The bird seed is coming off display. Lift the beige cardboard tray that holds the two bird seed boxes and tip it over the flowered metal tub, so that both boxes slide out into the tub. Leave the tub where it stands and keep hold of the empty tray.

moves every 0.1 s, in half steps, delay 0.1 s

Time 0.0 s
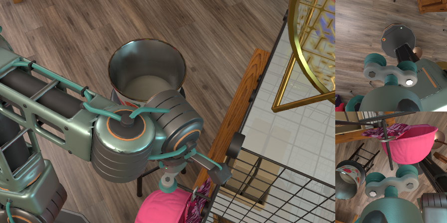C559 R510655307505600501467502406040e436605327 L409650391507600498546495411040e339606356

hold
R494498500497504503500 L497500501
R485494500491508505500 L493500501
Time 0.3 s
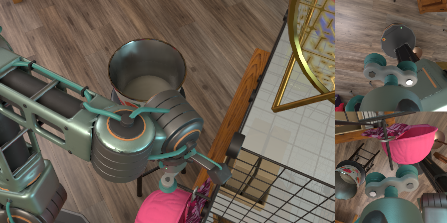C559 R510655307504600501466502406040e436605327 L409650391507600498546495411040e339606356

R476488501485514509500 L483500504
R469484502482520512500 L476500505
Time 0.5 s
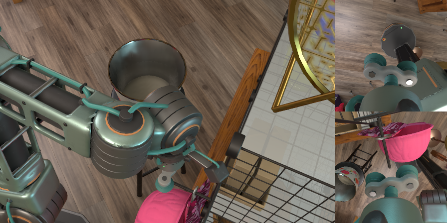C559 R508654307502600496463497407040e435605328 L408650391507600498546495411040e339606356

R468484504479524513500 L468500508
R472484506477526514500 L464498509
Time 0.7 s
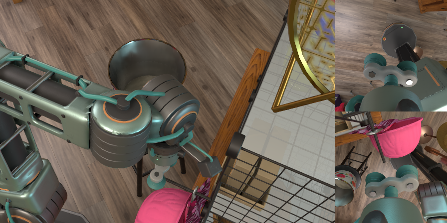C559 R504652308496599489456489411040e434605328 L405650392507600498546495411040e336606356

R476486510475526513500 L459500509
R479490513475526513500 L457500510
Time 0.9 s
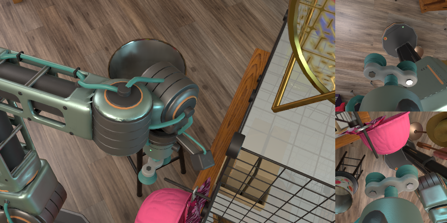C559 R501650308490598481448478417040e432605326 L401650393507600498546495411040e333605357

R483494519478526512500 L457500510
R486496524478526512500e500494478 L457500510
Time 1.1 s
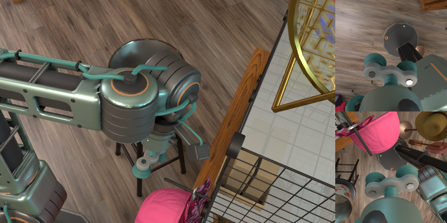C559 R499649310483595473441468426040e431605324 L396650395507600498546495411040e329605357

R490500530478528512500e504498495 L457500510
R494506536476528512500e512500503 L459500511
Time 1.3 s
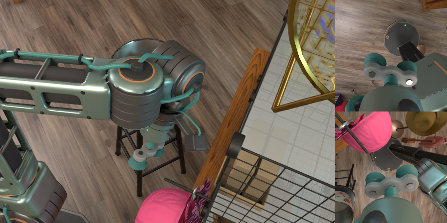C559 R498649313475591467436459435040e431604322 L391650396507600498546495411040e325605357

R497512544476526512500e521502513 L465500511
R501520550478526510500e526506526 L470500509
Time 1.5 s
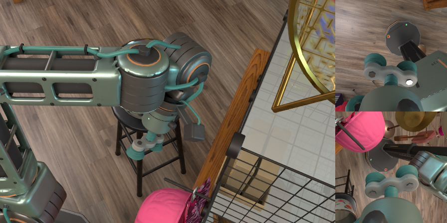C559 R497650317468586461432451446040e433604322 L386650397508600498546495411040e321604357

R504532558478528510500e532508533 L478500506
R505544567478528510500e541510537 L486500503
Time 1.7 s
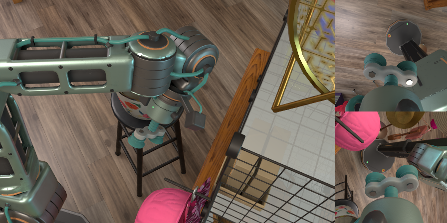C559 R497652323460581458429443458040e435604325 L383650398507600498546495411040e319604356

R505556571479526509500e552510531 L493500501
R502568572481526505500e560508517
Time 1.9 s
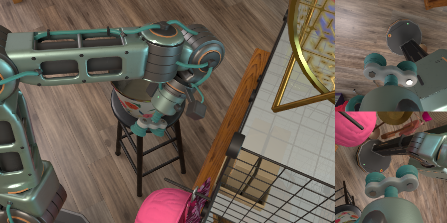C559 R498658330452576456428437471040e440606329 L382650398507600498546495411040e318604356

R497578568483522499500 L500500500
R492584562485518494500
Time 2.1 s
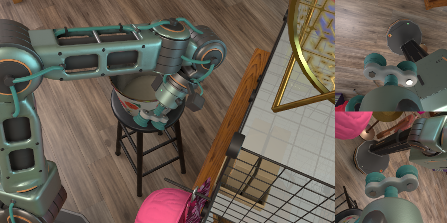C559 R498666339447572455426435482040e447607331 L382650398507600498546495411040e317604356

R481588551486516488500
R474590541487510479500
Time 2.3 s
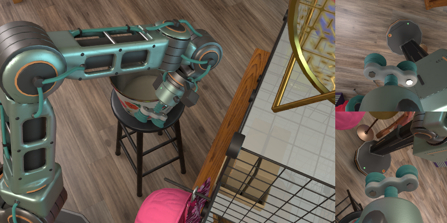C559 R497675345446570454424436491040e453608331 L382650398507600498546495411040e317604356

R472582530488504471500
R474570515488498467500
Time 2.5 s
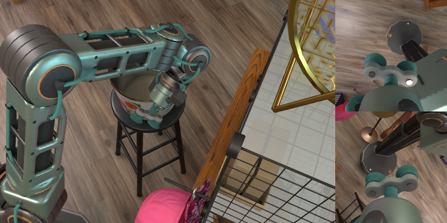C559 R494685349451572451418442497040e458608331 L382650398507600498546495411040e317604355

R479558504489494465500
R484548496490490466500
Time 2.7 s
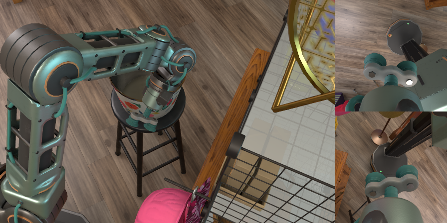C559 R491693350461575446412453498040e459609332 L382650398507600498546495411040e318604355

R490542492492488466500
R496536488492486466500
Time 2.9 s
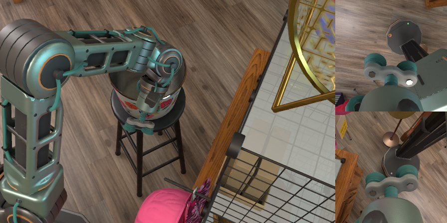C559 R490698350474577442406465496040e456609334 L382650398507600498546495411040e318604355

R502532484492484466500
R507530483492482468500
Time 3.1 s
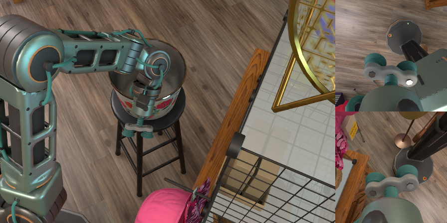C559 R490702348487578439403477492040e451609337 L382650398507600498546495411040e318604355

R511528483489482469500
R516526483489480469500e462516534
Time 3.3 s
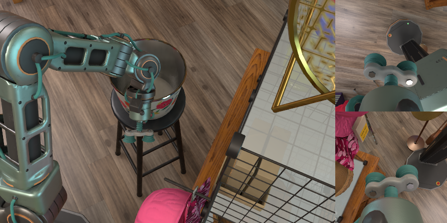C559 R491705346500576435402488486040e446610341 L382650398507600498546495411040e318604355

R520522484488478471500
R522520483487476473500
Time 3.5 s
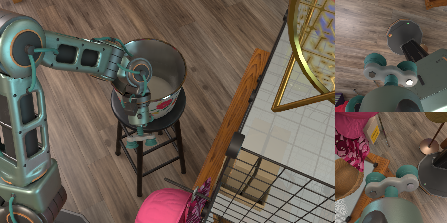C559 R493708344514573433402498478040e442612345 L382650398507600498546495411040e318604355

R526518485487476475500
R527514487486476477500e490524535
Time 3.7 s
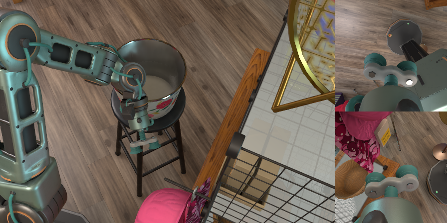C559 R495710342527567431405506470040e438615349 L382650398507600498546495411040e318604355

R528512490483474478500e504522532
R532512490482472480500e511526535
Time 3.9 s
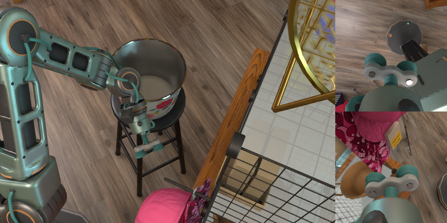C559 R498712341538560430409512461040e436618353 L382650398507600498546495411040e318604355

R534510492482474482500e510530539
R532508496479474483500e516532539
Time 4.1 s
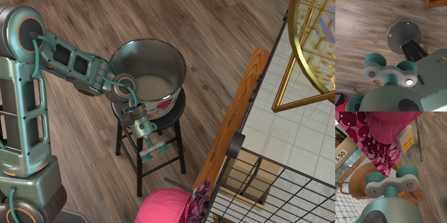C559 R502713340550552431415516450040e437621357 L382650398507600498546495411040e318604355

R530508500478472484500e514538540
R529506503478472484500e506542542
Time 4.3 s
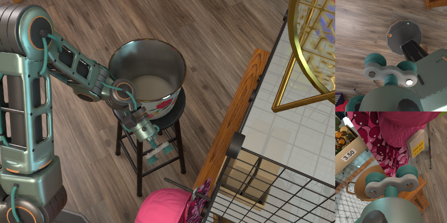C559 R506714340560544432421516441040e439624361 L382650398507600498546495411040e317604355

R526504504478474486500e514542540
R527504507476474486500e510546543
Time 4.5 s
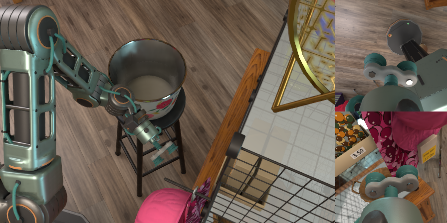C559 R509715340568535436429515432040e440629366 L382650398507600498546495411040e318604355

R527502509476474486500e511550541
R525500513476474486500e514550538
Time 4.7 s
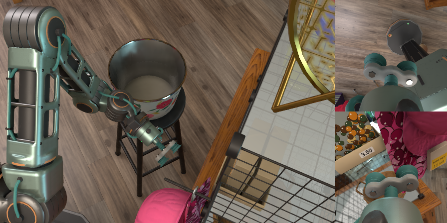C559 R512715341576525440436512424040e442633370 L382650398507600498546495411040e318604355

R521498517476476486500e504554538
R518496520476476486500
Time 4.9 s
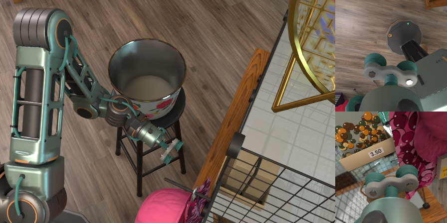C559 R515715343582516446444507417040e444639374 L382650398507600498546495411040e317604355

R511494520480478485500
R506494516486482488500
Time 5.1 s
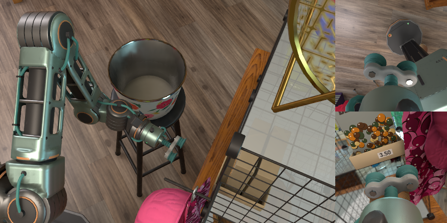C559 R517714345588507452452503412040e442645378 L382650398507600498546495411040e317604356

R504496510490490492500
hold
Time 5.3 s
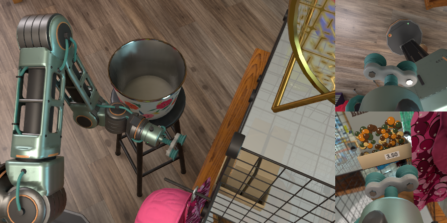C559 R517714346590501457457500410040e440649381 L382650398507600498546495411040e317604356

hold
hold
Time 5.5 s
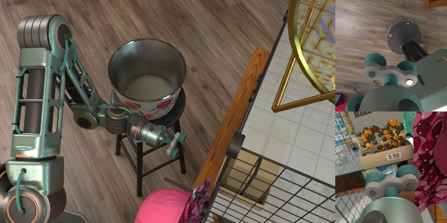C559 R517714347591500458458500409040e440651382 L382650398507600498546495411040e317604356

R503500499500500500460
R516500492
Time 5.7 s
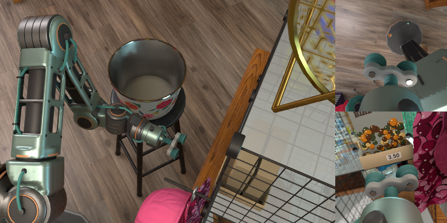C559 R517714347591500458458500409040e440651382 L382650398507600498546495411040e317604356

R536502487
R562506482
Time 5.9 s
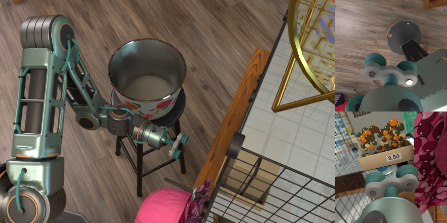C559 R520714345590500457457500410000e441651382 L382650398507600498546495411040e317604356

R580512479500498500500e560524506
R585514479e549532507
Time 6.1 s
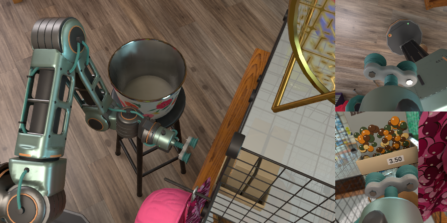C559 R527715343590500457457500410000e447653382 L382650398507600498546495411040e317604356

R578508479
R558502481
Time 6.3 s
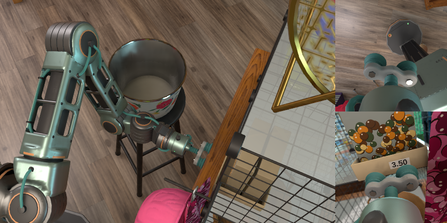C559 R537716341591500458458500409000e453656383 L382650398507600498546495411040e317604355

R540500482
R527500487
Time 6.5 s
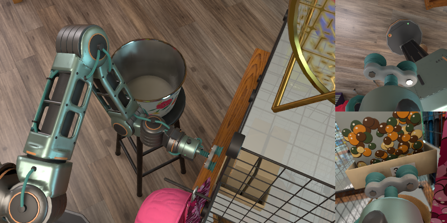C559 R543717339591500458458500409000e459658382 L382650398507600498546495411040e318604355

R519500491
R510500496
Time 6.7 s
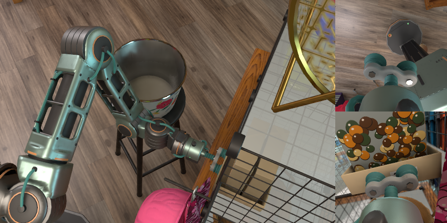C559 R545717338591500458458500409000e462658382 L382650398507600498546495411040e318604355

hold
R508502497
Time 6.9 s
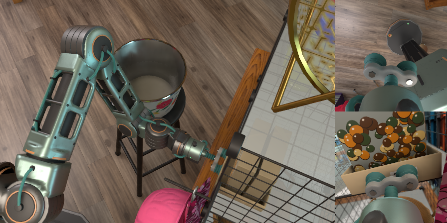C559 R545716338591501458458500409000e463658381 L380650399508600498546495411040e318604355

hold
R521510491
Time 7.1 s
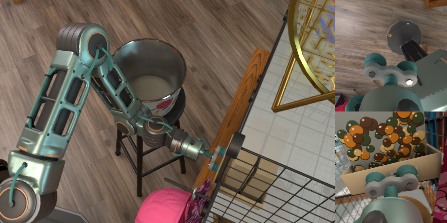C559 R543715338591501458458500409000e465658381 L378650399508600498546494411040e320604355

R527508492
R534504497500498500500
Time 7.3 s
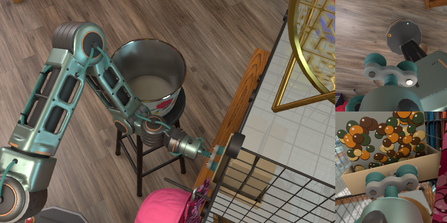C559 R542713338591500459459500409000e468660380 L377650399508600498546494411040e324604355

R538502512500490500500
R541504526499484502500
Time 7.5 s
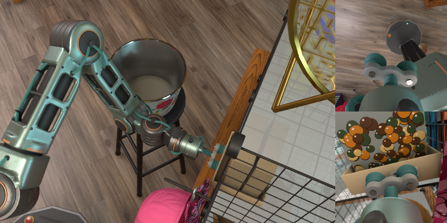C559 R543711339592499460460500408000e472660379 L378651399508600497546494411040e329605355

R538510538501480503500
R527516548502480501500
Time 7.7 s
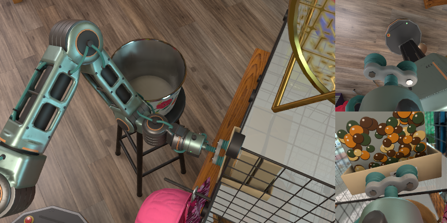C559 R546709341595499468468500405000e474660378 L379651398508600497545493411040e332605355

R504516554502482501500
R480516548501488503500
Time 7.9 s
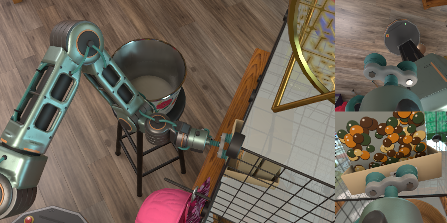C559 R548710347597499476476500403000e474660378 L381651397509600497545493411040e332605355

R457512547501492503500
R439508548500492500500
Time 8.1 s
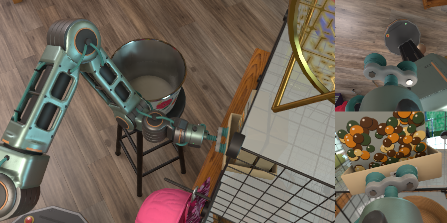C559 R546711351598500481481500402000e470659379 L383651397508600497545494411040e332605355

R428504563500488500500
R423500581501482498500e318460511
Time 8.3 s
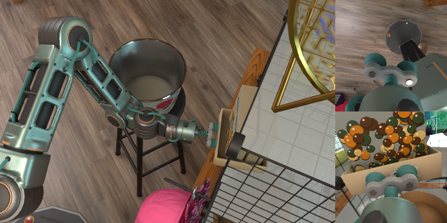C559 R539712356599501484484500401000e463658381 L384651397507600498545495411040e332605355

R425498590499476497500e340458498
R432498595499468497500e363460491
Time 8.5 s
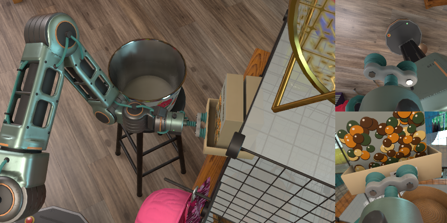C559 R532712364600501492492500400000e454657383 L383651397507600498545495411040e330605355

R443502595499464497500e369468491
R454506594501464498500
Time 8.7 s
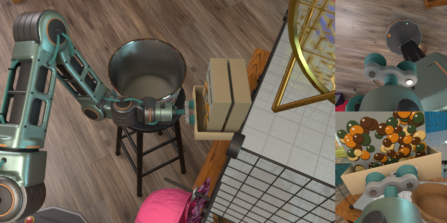C559 R525711374600501505505500400000e449655383 L382651398507600498546495411040e329604355

R463522589501464498500
R468538586501462498500
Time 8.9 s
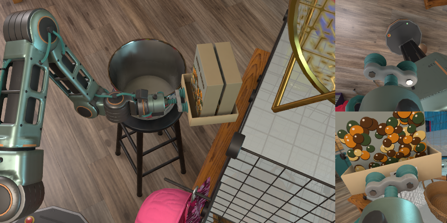C559 R519712384598501519519500402000e444655384 L381651398508600498546494411040e329604355

R472554584503462499500
R471566581503464499500
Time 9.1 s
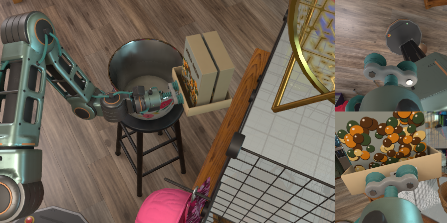C559 R516716392595501533533499405000e441660386 L381651397508600498546494411040e329604355

R470576576503464499500
R468580571503464499500
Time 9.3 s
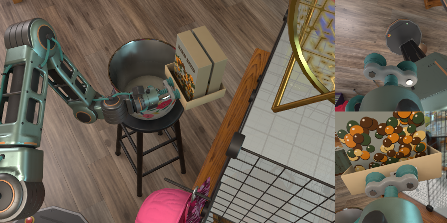C559 R513723400589501545545500411000e438667388 L382651397507600498546495411040e329604355

R466584566503466499500
R462586564502466496500
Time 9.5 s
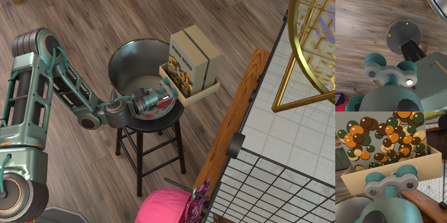C559 R511733407582502557557500418000e436677390 L384651397507600498546495411040e328604355

R457584560502466496500
R454578559503468497500
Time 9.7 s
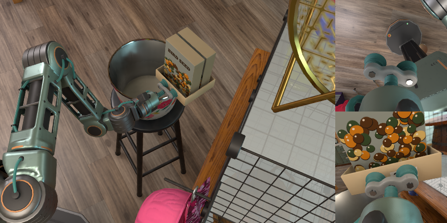C559 R510744413575502566566500425000e433687391 L386651397506600498546496411040e325604356

R455556551504476495500
R462532538503484493500
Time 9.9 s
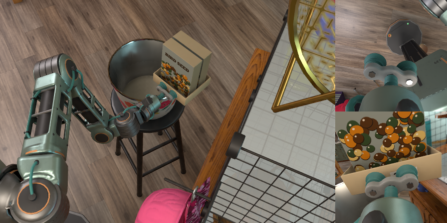C559 R509753418567503574574502433000e431696391 L387650397506600499546496411040e320604356

R478512521502492494500
R498504504
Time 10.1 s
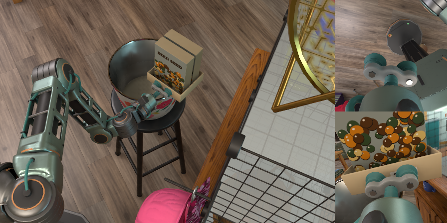C559 R504756422563501578578499437000e431701390 L380650399508600498546495411040e317604356

hold
R514504497
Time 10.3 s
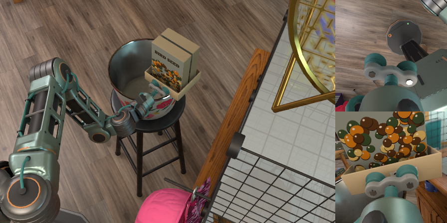C559 R504756422563501578578500437000e431702390 L380650399508600498546495411040e317604356

R506500500503500497500
hold
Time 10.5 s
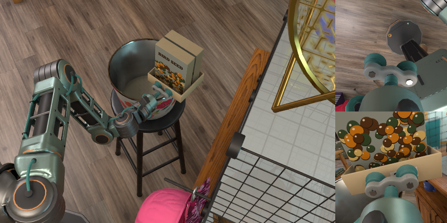C559 R506757421563502578578500437000e431702390 L384650398507600498546496411040e318604356

R488494504504500495500
hold
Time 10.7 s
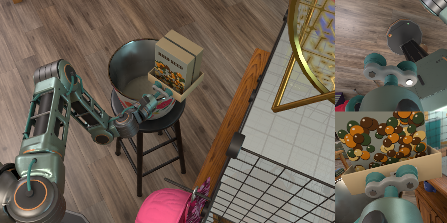C559 R505756422563501578578500437000e431702390 L382650398507600498546495411040e318604356

hold
hold
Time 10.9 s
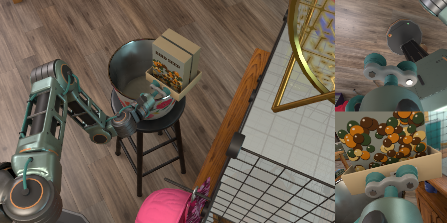C559 R504756422563500578578499437000e431703390 L381650399508600498546495411040e317604356

hold
R503498499
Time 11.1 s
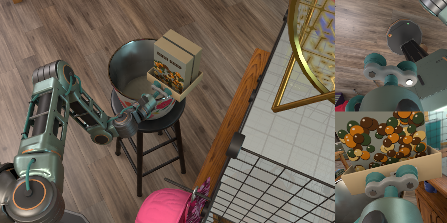C559 R505757422563500578578500437000e431703390 L383650398507600498546495411040e317604356

R503496499
hold
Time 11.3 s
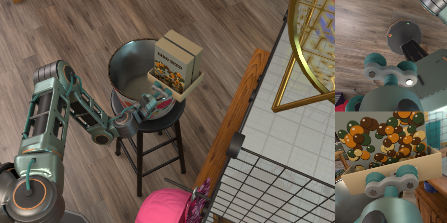C559 R506756422563500578578500437000e431703390 L382650398507600498546495411040e317604356

hold
R503500499
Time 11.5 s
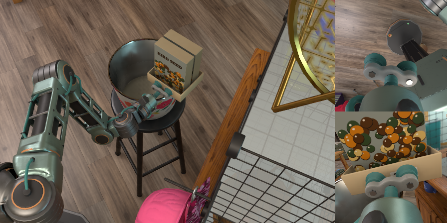C559 R506756422563500578578500437000e431703390 L382650398507600498546495411040e317604356

hold
R499498502502500494500
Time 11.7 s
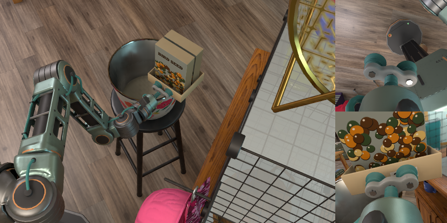C559 R506757421563500578578500437000e431703390 L382650398507600498546495411040e317604356

R497496501494500484500
R498496499482500471500
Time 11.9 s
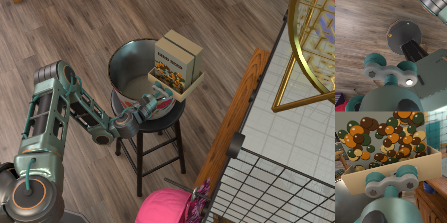C559 R506757422563500578578497437000e431704390 L382650398507600498546495411040e317604356

R500498500470502457500
R502498501465502449500
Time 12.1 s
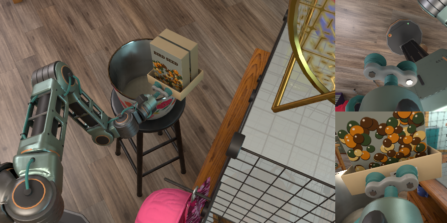C559 R506756422563500578576481438000e430704390 L382650398507600498546495411040e317604356

R500498500463502448500e496500500
R500496500463502448500e504496502
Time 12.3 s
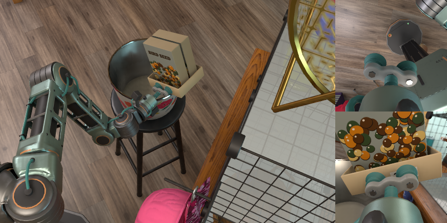C559 R506757422563500578570457443000e428705389 L382650398507600498546495411040e317604356

R499494502469500455500
R497492503478498465500e504498502
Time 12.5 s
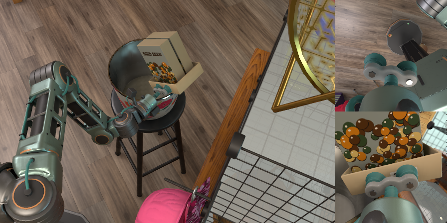C559 R506756422563500577560436451000e429704390 L382650398507600498546495411040e317604356

R494490504483500469500e503488503
R496490505483500469500e503486503
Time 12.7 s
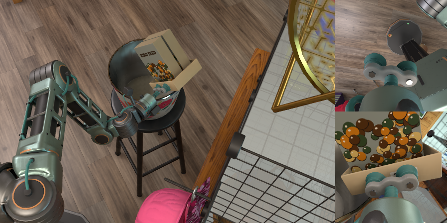C559 R505756422563500578552425458000e429704390 L382650398507600498546495411040e317604356

R493490506480498470500e499488502
R493488506482498471500e499488502
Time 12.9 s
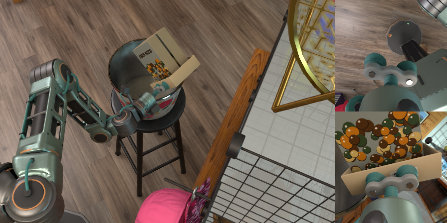C559 R505755423563500577542416465000e429702390 L382650398507600498546495411040e318604355

R491488507482500471500e499486502
R491488507482500471500e499484502
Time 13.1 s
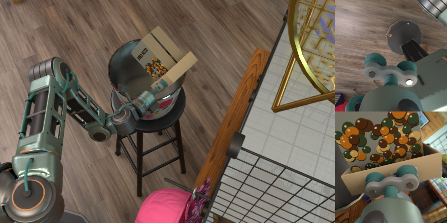C559 R504754423563500577533409473000e429700390 L382650398507600498546495411040e317604356

R492488508485498474500e497488501
R493490506489496480500e497490501
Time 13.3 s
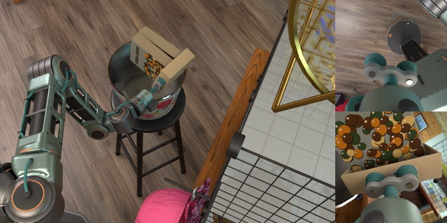C559 R503752424564500577523405481000e429698390 L382650398507600498546495411040e318604355

R496496505494498489500
R499500502498498495500
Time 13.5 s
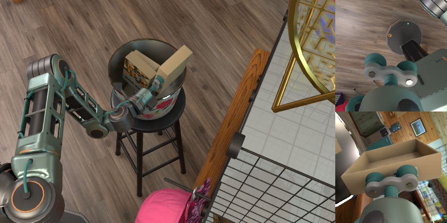C559 R502751425563499578517403485000e429697390 L382650398507600498546495411040e318604355

hold
hold
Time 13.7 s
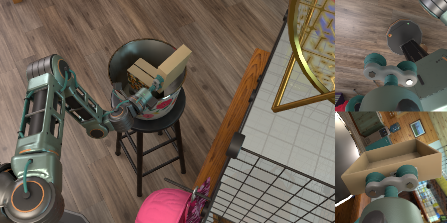C559 R502752425563499578516402486000e429698390 L382650398507600498546495411040e318604355

R503498499510498513500
R503496499520498526500
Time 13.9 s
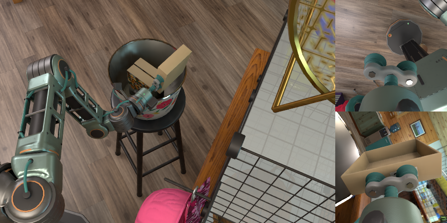C559 R502752425563499578517403485000e429698390 L382650398507600498546495411040e318604355

R503492497524498530500
R506490496524498530500
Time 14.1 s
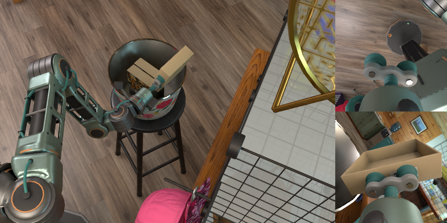C559 R502751425563499578528407477000e429697391 L382650398507600498546495411040e318604355

R509486495523498529500
R509484495523498527500
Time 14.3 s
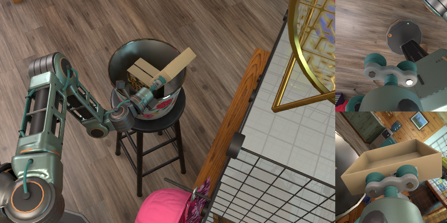C559 R503750424563499578538413468000e430696391 L382650398507600498546495411040e318604355

R509482493523498527500
R509482493523500529500
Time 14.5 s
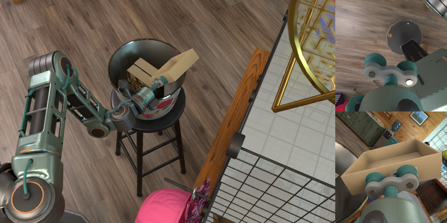C559 R504748423563499578547421461000e431694391 L382650398507600498546495411040e318604355

R509480493523500529500
R509480493523498527500
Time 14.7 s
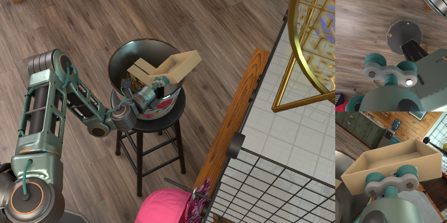C559 R504746423563500578556430455000e431693391 L382650398507600498546495411040e318604355

R511478494523498527500
R511478494523498527500
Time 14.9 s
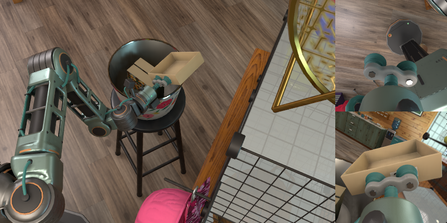C559 R505744422563500578563441449000e431691391 L382650398507600498546495411040e318604355

R511480494525500528500
R509480493525500528500
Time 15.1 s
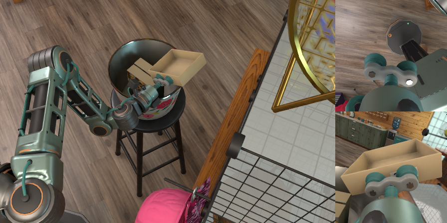C559 R507741421563500578569453445000e432689391 L382650398507600498546495411040e318604355

R509482495524500530500
R508486497523498527500
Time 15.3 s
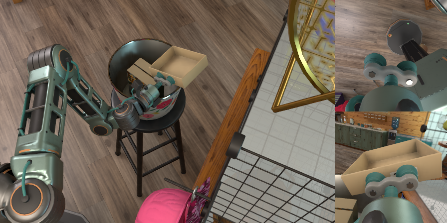C559 R508739420563500578573466441000e432688391 L382650398507600498546495411040e318604355

R506490496523498527500
R506492496523500527500
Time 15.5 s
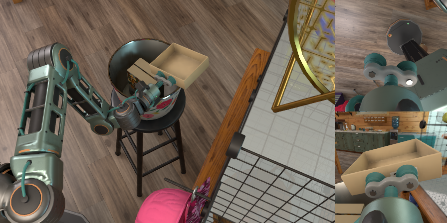C559 R508738420563500578576480439000e433686391 L382650398507600498546495411040e318604355

R503494499519500521500
R502496501515500515500
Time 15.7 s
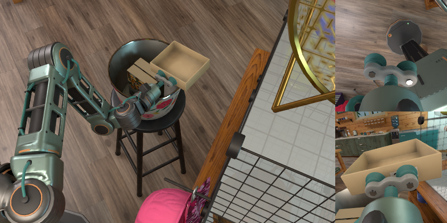C559 R509737419563500578578493437000e433686391 L382650398507600498546495411040e318604355

R502500501508500508500
hold
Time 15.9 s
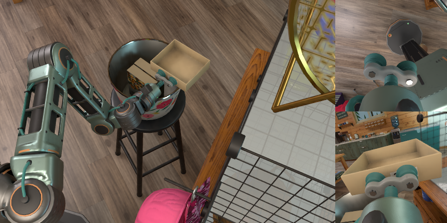C559 R509737419563500578578499437000e433686391 L382650398507600498546495411040e318604355

R500500500
hold
hold
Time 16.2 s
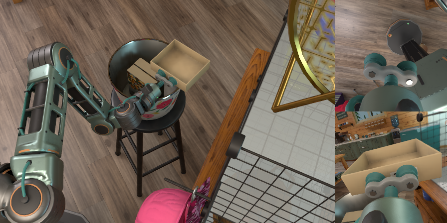C559 R509737419563500578578500437000e433685391 L382650398507600498546495411040e318604355

hold
R499498502
R497498503
hold
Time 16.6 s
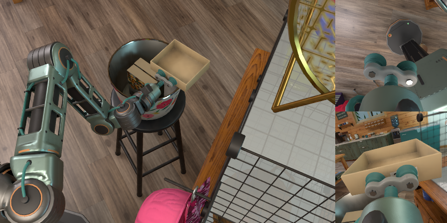C559 R508737419563500578578499437000e433685391 L382650398507600498546495411040e318604355

hold
hold
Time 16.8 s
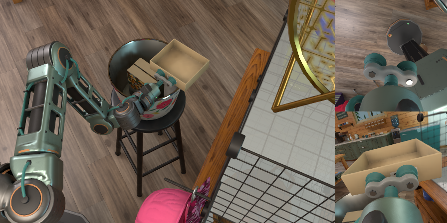C559 R508737419563500578578499437000e432685391 L382650398507600498546495411040e318604355

hold
hold
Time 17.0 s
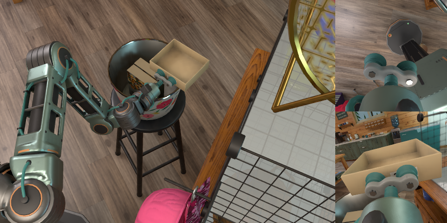C559 R508737419563500578578499437000e432685391 L382650398507600498546495411040e318604355

hold
hold
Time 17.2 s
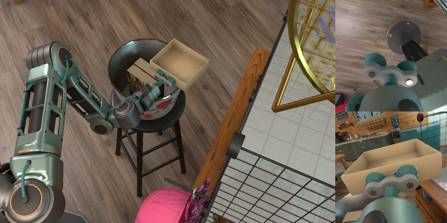C559 R508737419563500578578499437000e432685391 L382650398507600498546495411040e318604355

hold
hold
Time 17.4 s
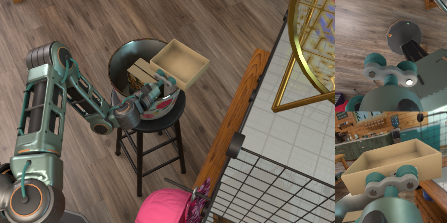C559 R508737419563500578578499437000e432685391 L382650398507600498546495411040e318604355

done
